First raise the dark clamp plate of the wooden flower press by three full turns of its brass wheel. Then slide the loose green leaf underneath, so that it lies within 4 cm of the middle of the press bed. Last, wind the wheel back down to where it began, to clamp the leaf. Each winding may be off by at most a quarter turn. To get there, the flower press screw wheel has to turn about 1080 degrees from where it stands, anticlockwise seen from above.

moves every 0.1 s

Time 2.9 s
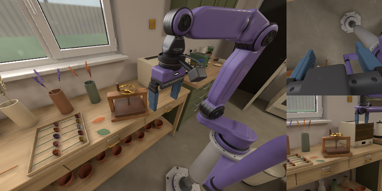C537 R517558313500600500582500557094e582509331

hold
R497501504
R491502511501499501491
R482505521503498502500
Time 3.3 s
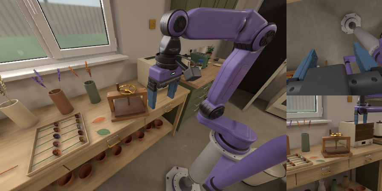C537 R514559317499600501581500558085e581509331

R474507531504496504493
R469508538504495504500
R466508541504495504493
R465509543505496505500
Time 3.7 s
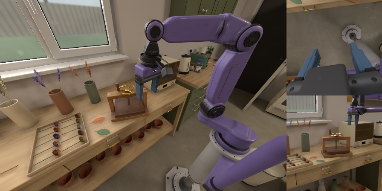C537 R503562331494600506578501563071e573510332

R464509543505496505494
R464509542505495505500
R464509542505495505493
R464509542505495505500
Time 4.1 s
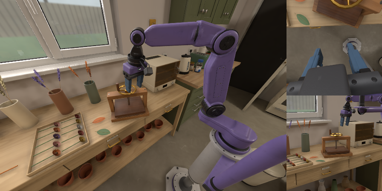C537 R485567353486598513572501569058e562513336

R465509542505495505493
R464509543506496505500
R464509542506496505494
R465508541505495505500
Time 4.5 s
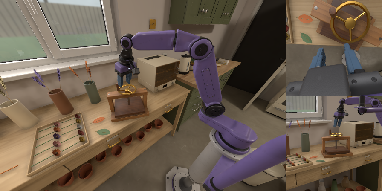C537 R470571371479596519568500574045e549519343

R466507539504495505497
R472507532504496504500
R480505522503497503500
R488502512
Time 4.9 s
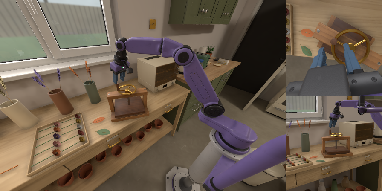C537 R460573384473594522564500577042e539526349

R495500504501500501500
hold
R500500500
hold
R499504501
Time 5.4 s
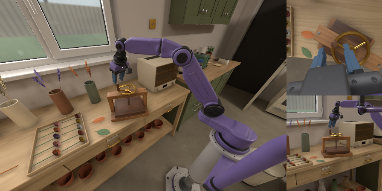C537 R459573385473593523564500577042e538527349

R496511503
R493520505
R492529507
R492528507
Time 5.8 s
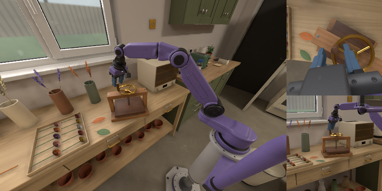C537 R457582387473594523564500577042e536530351

R493522505
R496513503
hold
hold
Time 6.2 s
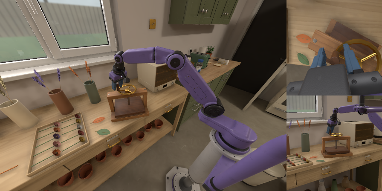C537 R455588388473593523564500577042e534532352

R500500500500500500474
hold
hold
hold
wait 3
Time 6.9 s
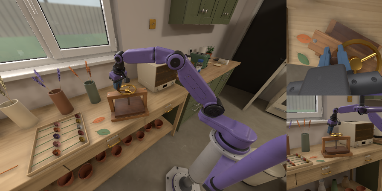C537 R455588388473593523564500577018e534532352

R502500494
R505500486
R512500476e516487491
R521500470
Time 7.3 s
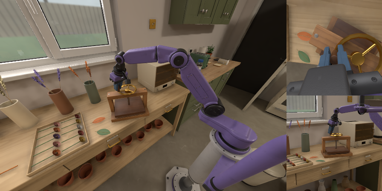C537 R457588383472593523564500577018e537529350

R531500473
R538500482
R541500495500500500500
R540501506
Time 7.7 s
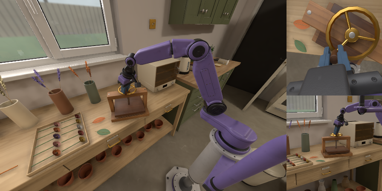C537 R472588376471593523563500577018e552520346

R537501518
R531501528
R523501537
R513501542
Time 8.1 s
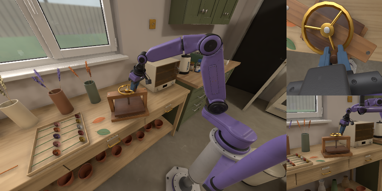C537 R483588384472593523563500578017e561517350

R500501543
R489501542
R479501537
R471500530
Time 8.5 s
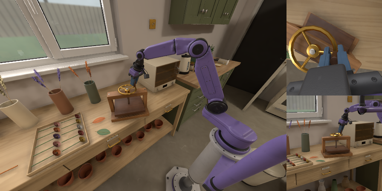C537 R480588402472593522563500578018e555522358

R464500519
R460500509
R459500497
R461500486
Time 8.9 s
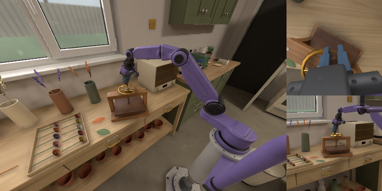C537 R465588406473594522563500577018e540533362

R466500475
R473500466
R483500459
R494500455
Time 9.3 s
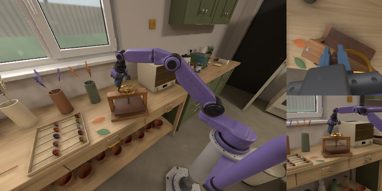C537 R455588394472593523564500577017e533535356

R507500457
R517500461
R527500468e529478487
R534500475
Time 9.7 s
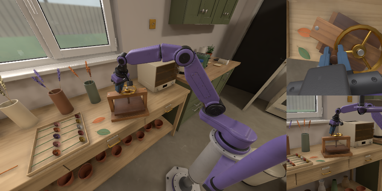C537 R461588379472593523564500577018e542526348

R539500487
R541500498
R539500511
R536501521
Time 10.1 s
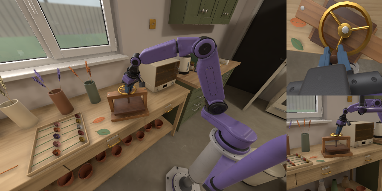C537 R477588378471593523563500578018e556518347

R528501531
R520501539
R509500537
R501500528
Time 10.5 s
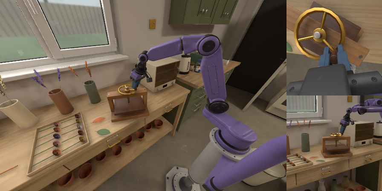C537 R485588391472593523563500578018e561518353

R497500516
R498500506
hold
hold
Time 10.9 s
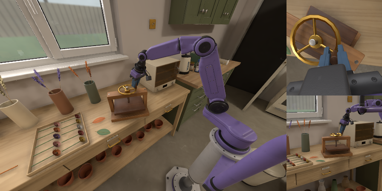C537 R484588394472593523564500577018e560519354

R496500510
R492500520
R483500527
R474500529
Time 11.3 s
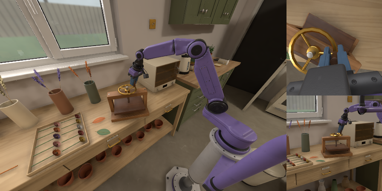C537 R480588403473594522563500577018e556522358

R466500522
R461500512
R459500500
R460500489
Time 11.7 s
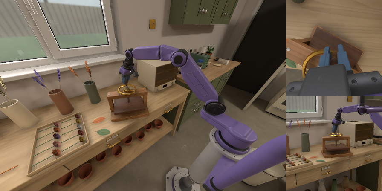C537 R464588406473594522564500577018e541532362

R465500477
R471500468
R481500460
R491500456
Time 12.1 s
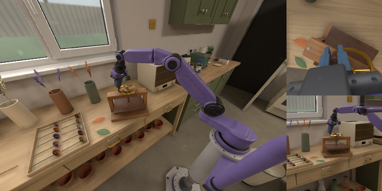C537 R455588393472593523564500577018e533536356

R503500457
R515500459e521480482
R525500465
R532500473
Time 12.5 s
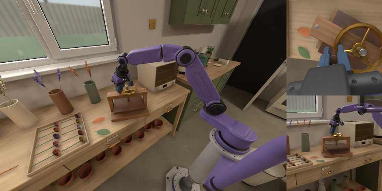C537 R462588379472593523564500577018e541527349

R538500484
R541500495
R540500508
R537501518
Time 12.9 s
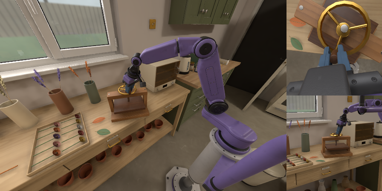C537 R478588378471593523563500578018e556519348

R531501529
R522501537
R511501543
R500501544
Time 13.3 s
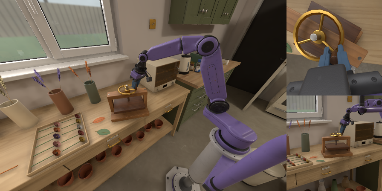C537 R485588393472593523563500578017e562518353

R489501540
R480501536
R470500528
R464500519
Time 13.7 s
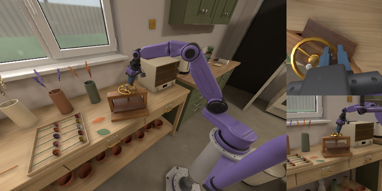C537 R475588406473594522563500577018e551526361

R460500507
R460500496
R462500484
R466500474
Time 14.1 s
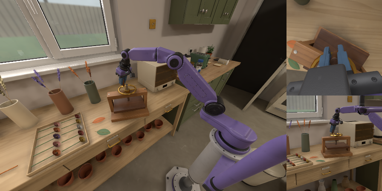C537 R459588403473594523564500577018e537536361

R475500465
R483500460
R493500466
R500500475
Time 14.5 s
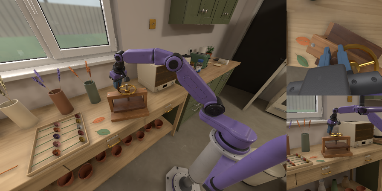C537 R454588391472593523564500577017e533535355

R502500486
R501500494
R501500498
hold
hold
R501500498500500499524
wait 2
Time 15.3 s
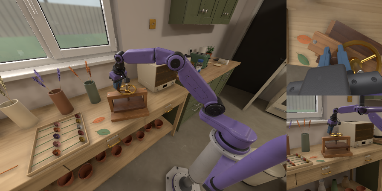C537 R455588389472593523564500577018e534533353

hold
hold
hold
R500496499
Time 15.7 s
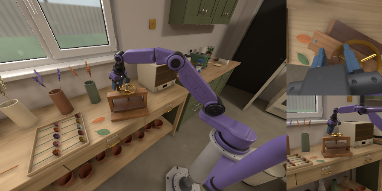C537 R455588389472593523564500577042e534533353

R500487499500499500500
R499476497500497500500
R498466494499496499500
R495470482499494498504
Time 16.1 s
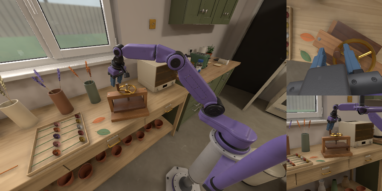C537 R455580387472593522561500579042e534533352

R489486463498491496500e486507487
R485500451497490495508
R485507448497490494500
R485509449497490494503
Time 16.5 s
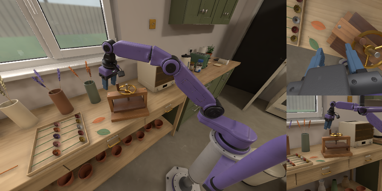C537 R450575371475596515550499586050e526536345

R486510449497491495500
R487517453497490494504
R489527459497490493500
R492538470498490494500
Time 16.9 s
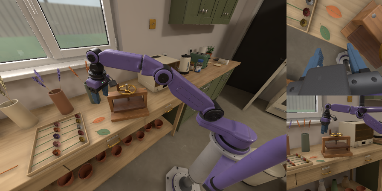C537 R443583348484598507535499594057e517542335

R496547482498491494500
R499551490498492494505
R499552491498492494500e490523500
R499551491499492494500
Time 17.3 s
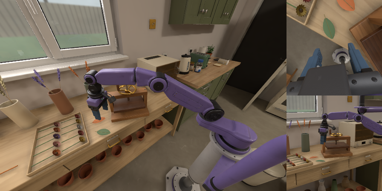C537 R441605341492600502522499597062e513550334

R499549492499492494500
R499541493499493495503
R499529495499495497500
R500516497
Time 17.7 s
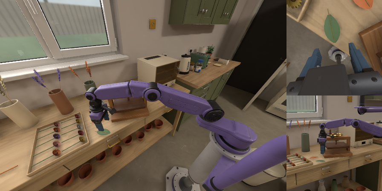C537 R441623338500600500512500599065e508560332

R500506500
hold
hold
R500500500
R500503500
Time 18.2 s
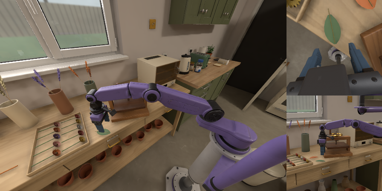C537 R441625338500600500512500599065e508560333

R500509500
R499517500500500500497
R498525500500500500497
R498528500
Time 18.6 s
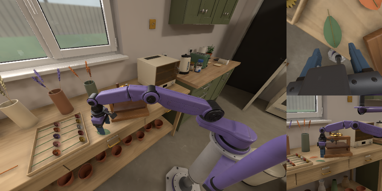C537 R441632338500600500512500599062e507564333

R499525500
R500520500500501500497
R500515500
R500510500
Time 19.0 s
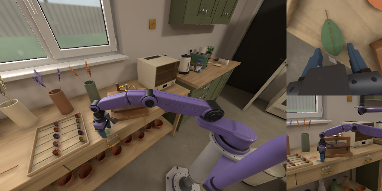C537 R441641338500600500513500599059e506568333

R499504500
hold
hold
R500500500500500500481
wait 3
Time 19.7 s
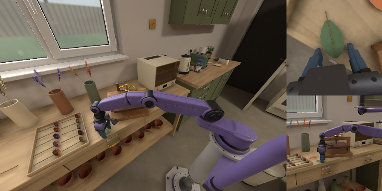C537 R440642338500600500513500599059e506569333

hold
hold
R500494500
R500483500500500500497
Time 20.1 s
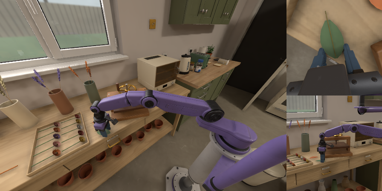C537 R440642338500600500513500599042e506568333

R500476500e503491501
R500474500
R500480500
R500490500
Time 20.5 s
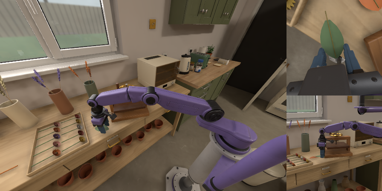C537 R440632338499600500513500599042e507564333

hold
hold
R507501504500505500500
R514501507500512500500
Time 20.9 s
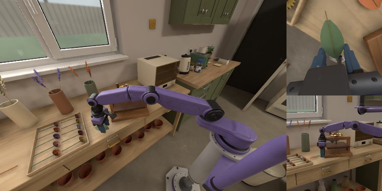C537 R441631339500600500516500599042e508563333

R517500510500516500500
R519500509500517500500
R520500511500518500500
R520500510500518500500
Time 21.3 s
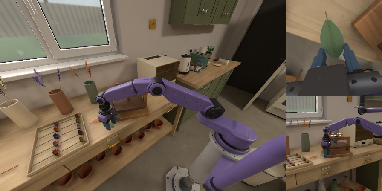C537 R450631343500600500540500591042e514554337

R520500510499518500500
R520500511499518499500
R520500511500518499500
R520500510500517500500
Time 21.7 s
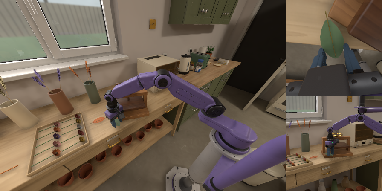C537 R459631347500600500564500577042e520547341

R520500510500517500500
R520501511500518500500
R519501511500518500500
R520500511500518500500
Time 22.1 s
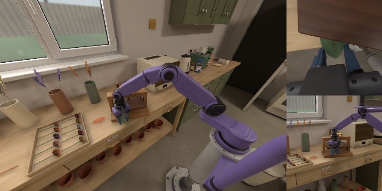C537 R467631352500600500582500557042e526542344

R520500510500518499500
R518501512500518499500
R516502517500517500500
R513504520500516500500e510500513
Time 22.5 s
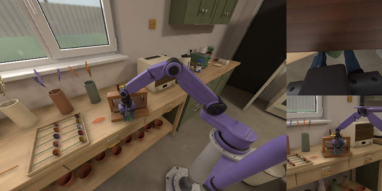C537 R475632358500600500595500532042e531538347

R508507516500511500500
R503508508500506500500
R501506503
R501502501
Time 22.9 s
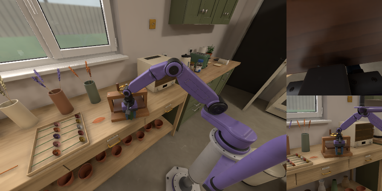C537 R478635362500600500598500521042e532539350

hold
hold
R500500500500500500518
hold
hold
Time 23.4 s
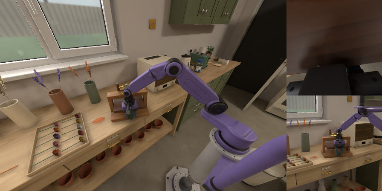C537 R478635362500600500598500521042e532539350

hold
R500500499501500500500
R500499497505500501500
R500497495510499503500
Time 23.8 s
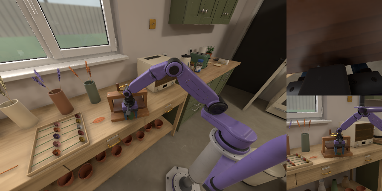C537 R478634362500600503598500521060e532539349

R501497495514499503500
R501497496516500503500
R501496495516500504500
R501497494516500504500
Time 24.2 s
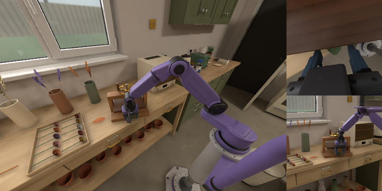C537 R478633360495597526598500522060e533535341

R501497494516500504500
R501498494517500504500
R501498496517500504500
R500498498516500504500
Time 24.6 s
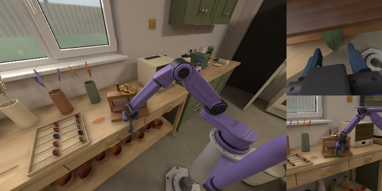C537 R479632357489587549598499522060e533535333

R500498500516501504500
R501499499517501504475
R501500499517500504500
R500500499516500504460
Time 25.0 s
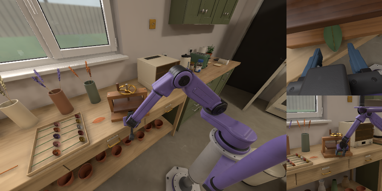C537 R479631357485571569598499521054e530540326

R500500498514500504462
R500500498512500503500
R500500500507500502500
hold
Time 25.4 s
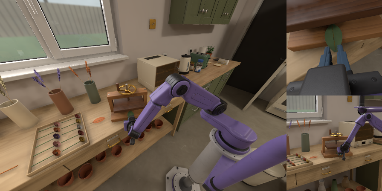C537 R479631356482557580598500521016e528545321

R500500500
R500500500500500500484
hold
hold
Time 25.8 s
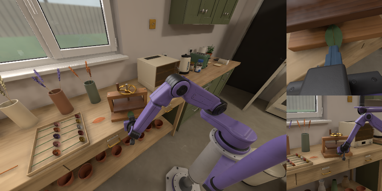C537 R479631356482557580598500521000e528545321

R499500504
R498500508
R498500513501500500500
R497500516502500500500
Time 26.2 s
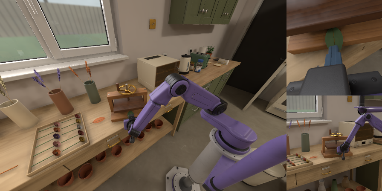C537 R478631360482556581598500521000e527545323

R496500518502500500500
R495500518502500500500
R496500518502500501500
R496500517502500501500
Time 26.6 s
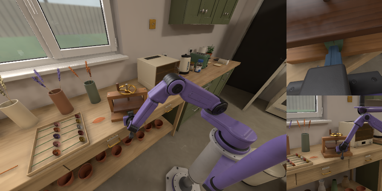C537 R476631367482554582598500522000e527546327

R497502519502500500500
R497502513
R499502509501500500500
R499502505
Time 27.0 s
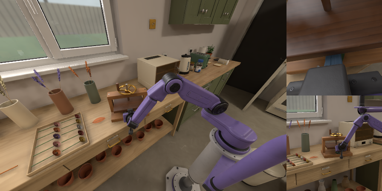C537 R475631373482551584598500521000e526548330

hold
hold
R502502496499500500500
R503502491498500500540
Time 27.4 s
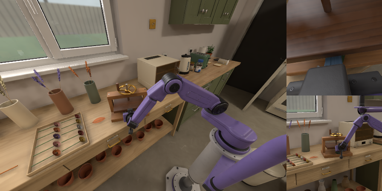C537 R475631373482551584598500521000e526548330

R504502485495500499540
R504501482491500498540
R504499482489500497540
R504497484489500497526
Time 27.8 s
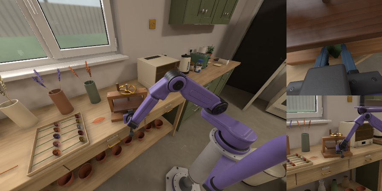C537 R477631367483561578598500521040e528543329

R503496488491500498500
R502496492494500499500
hold
hold
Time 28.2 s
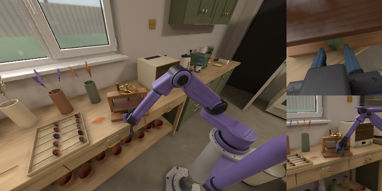C537 R478629363484568572598500522041e531539329

R500500500
hold
R500500500501500500474
R500501500504500500500
R500503500507500501500
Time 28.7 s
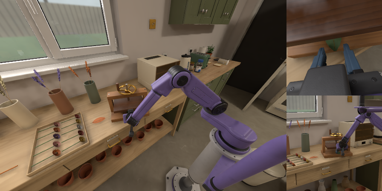C537 R478629363484566573598500521041e530540328

R499504500510500503500
R499504500512500503476
R500503500510500502500
R500502500506500502500
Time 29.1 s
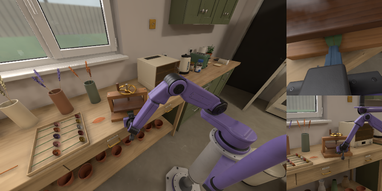C537 R478631363482553583598500521000e527546324

hold
R500501501
R499500503
R499500506
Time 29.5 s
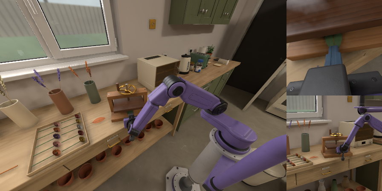C537 R477631364482552584598500521000e526547324

R499500508
R498500510501500500500
R497500511
R497501512
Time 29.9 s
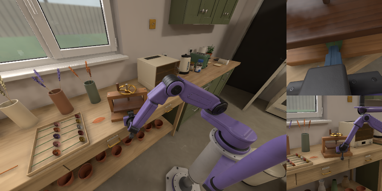C537 R477631368482551584598500521000e526548326

R498501512
R498500512501500500500
R497500510
R498500508
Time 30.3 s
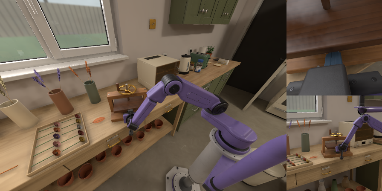C537 R476632373482550585598500521000e525549330

R499500505
R499500503
hold
R500499500
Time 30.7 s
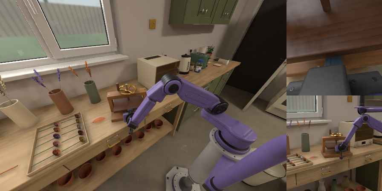C537 R475632374482550585598500521000e525549331

R501498497
R502496493
R503495487497500499500
R503495483494500499540
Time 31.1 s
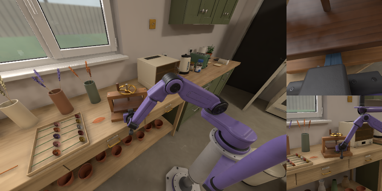C537 R476630372482551584598500521000e526547329

R503496481491500498540
R504498482489500497540
R504500487489500497540
R503501491490500498532
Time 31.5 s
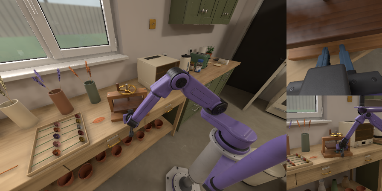C537 R477629364484564575598500521039e530541328

R501501495
hold
hold
hold
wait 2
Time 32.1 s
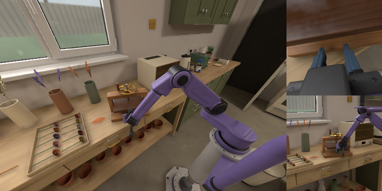C537 R478629363484568572598500521041e530540328

R501495497494499498500
R501491494488499497500
R501487492485498496500
R501483491484497495500
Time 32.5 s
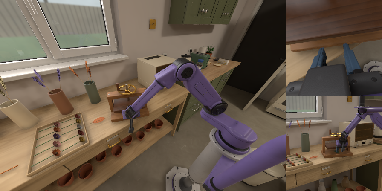C537 R478625360486580558597499524041e534534331

R500471493485493495500
R498459495488489496500
R496453498491486497500
R494451502493485497500
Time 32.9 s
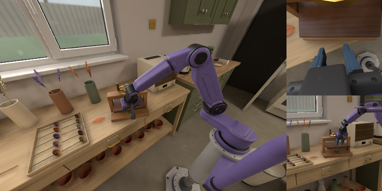C537 R477607358482590540591500540041e545523335

R493451508495484497500
R491452513497484497500
R489453516498484497500
R488454518498484498500
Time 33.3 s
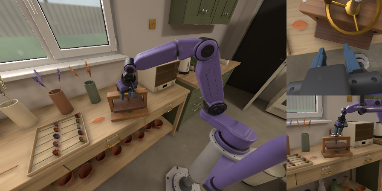C537 R473588363478592532581499559041e551519339

R485461525498485499500
R480470532498486499500
R476482536499489499500
R476491536501493499500
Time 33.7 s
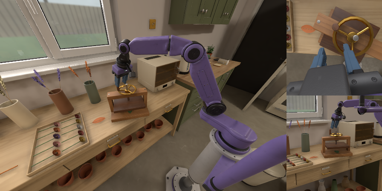C537 R464574378473594523567501575041e546523346

R481496529501495500500
R488498519
R494499510500499500500
R498500503
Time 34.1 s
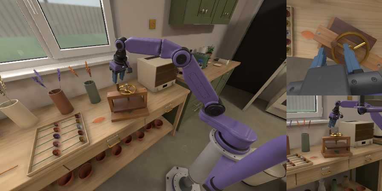C537 R459573385473594522564500577041e538529351

hold
hold
R498507502
R495516504
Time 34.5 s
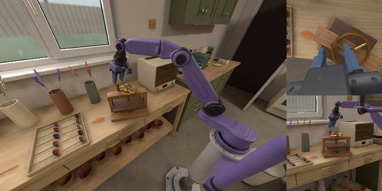C537 R459575386473594523564500577041e538529351

R492525506
R491530507e493512507
R492526506e494512506
R494518504e496508504
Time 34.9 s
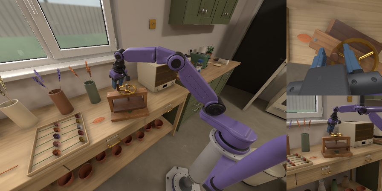C537 R455586388473594523564500577041e535534353

R497509502
hold
hold
R500500500500500500475
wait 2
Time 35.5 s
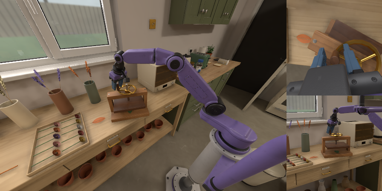C537 R455588389473594523564500577041e534535354

hold
hold
hold
R500500502
R499500510
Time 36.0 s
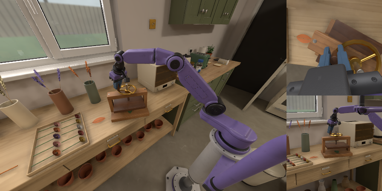C537 R455588389473594522564500577018e534535354

R499500520
R505500532
R514500539501500500500
R526500538
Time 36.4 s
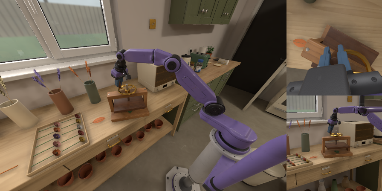C537 R455588397472594522563500577018e534537359

R534500529
R539500516
R543500506
R542500494
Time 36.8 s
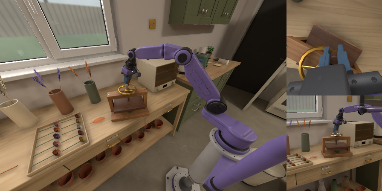C537 R472588406472593523563500577018e547529362

R539500484
R532500474
R524500466
R512500461
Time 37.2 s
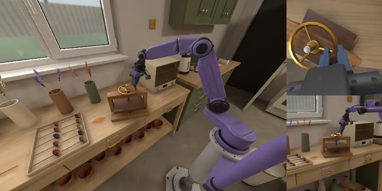C537 R484588396472593523564500577018e560520355

R501501459
R489501459
R478500462
R469501471
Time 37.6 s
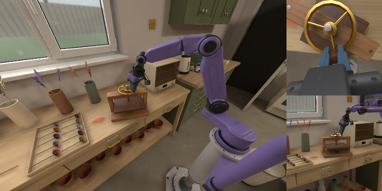C537 R481588381472593523564500577018e559518349

R462501480e470515495
R459500491
R459500502
R462500513
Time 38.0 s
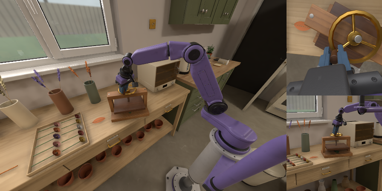C537 R465588377473593523564500577018e545525348

R466500522
R474500530
R483500535
R495500539
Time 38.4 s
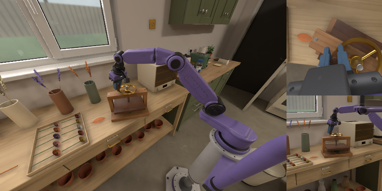C537 R455588389473594522564500577018e534535354

R505500541
R518501540
R528501535
R537500524
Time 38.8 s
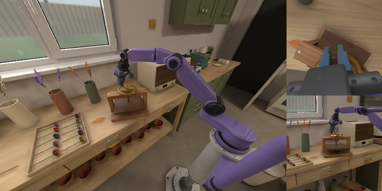C537 R461588404472593523563500577018e537536361

R541500514
R542500502
R542500492
R537500480
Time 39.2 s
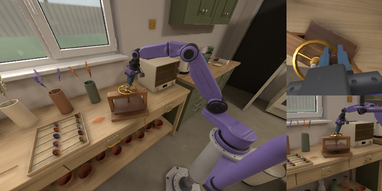C537 R477588405472593523563500577018e552525360

R530500473
R518500474
R508501479
R502501489
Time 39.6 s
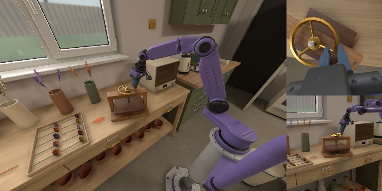C537 R485587395472593523564500577018e561519354

R499501495
R498501498
hold
hold
R499501489
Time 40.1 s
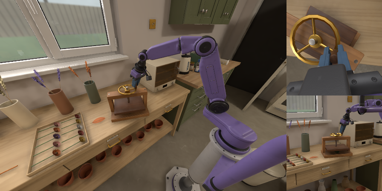C537 R485587394472593523564500577018e561519354

R499501478
R493501466e501498488
R485501460
R474500464
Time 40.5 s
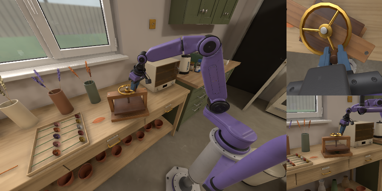C537 R483588383473593523564500577018e561518350

R466500473
R460500485
R458500495
R460501507
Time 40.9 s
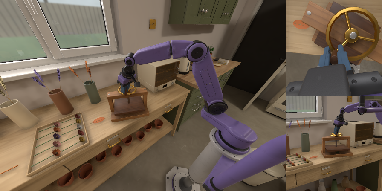C537 R469588376473593523564500577018e547523348

R463501516
R470500525
R477500532
R488500538
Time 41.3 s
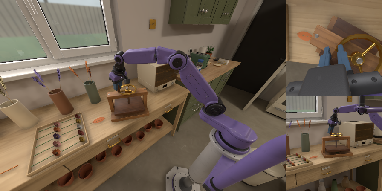C537 R455588387473594522564500577018e534533353

R498500541
R511500540
R522500537
R532500531
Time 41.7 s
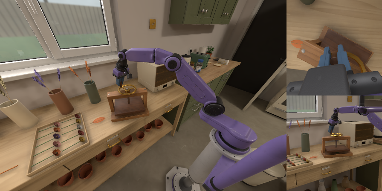C537 R457588400472593522563500578018e535536360

R539500521
R542500509
R543500499
R540500487
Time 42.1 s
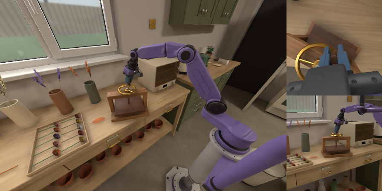C537 R474588406472593523563500577018e550526361

R535500478
R526501468e528483485
R517501462
R504501459
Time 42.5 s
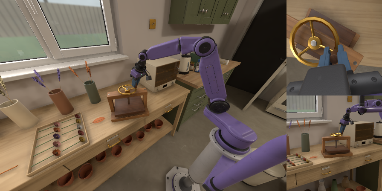C537 R485587394472593523564500577018e562519354

R493501458
R481501461
R471500468
R464500478
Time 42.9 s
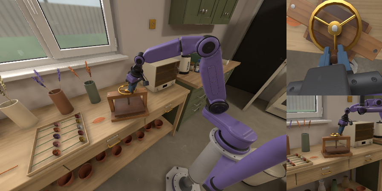C537 R478588378473593523564500577018e557518348

R460501488
R459501500
R460501510
R465500520
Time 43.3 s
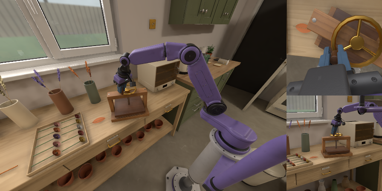C537 R462588379473594523564500577018e542526348

R472500526
R483500525
R492500519
R498500511
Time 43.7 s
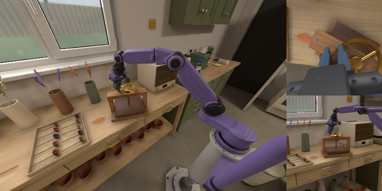C537 R455588388473594522564500577018e534534353

R500500504
R501500501
hold
hold
R501500502500500500524
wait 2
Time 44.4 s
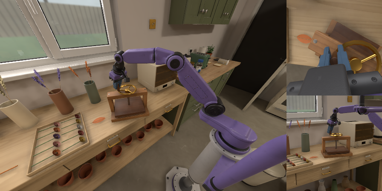C537 R455588389472593522563500577018e534534353

hold
hold
R500500499
R500495499
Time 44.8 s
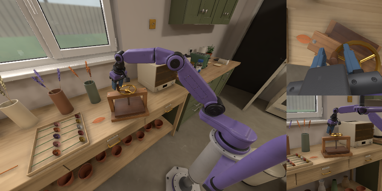C537 R455588389472593522563500577042e534534354

R500487499
R500475500
R500463500
R509458496500500500521
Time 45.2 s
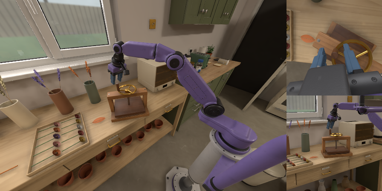C537 R455575389472593522563500577042e534533353

R522462488
R533469483500500500540
R538476481500500500540
R534482483500500500540
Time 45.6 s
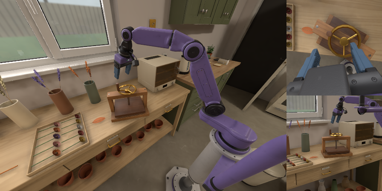C537 R470562381472593523563500578082e547522348

R524488487500501499522
R514494493
R506498498500500500500
hold
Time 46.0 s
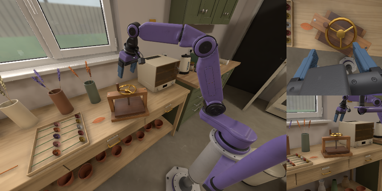C537 R475559379472593523564500577082e554517346

hold
hold
hold
hold
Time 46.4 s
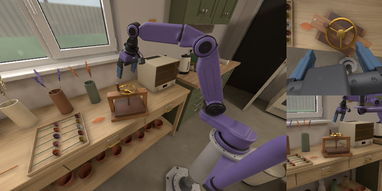C537 R475559379472593523564500577094e554517346

hold
hold
hold
hold
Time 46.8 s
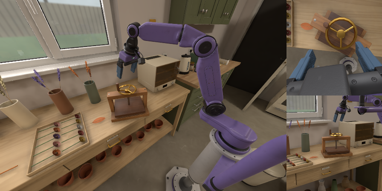C537 R475559379472593523564500577094e554517346

done
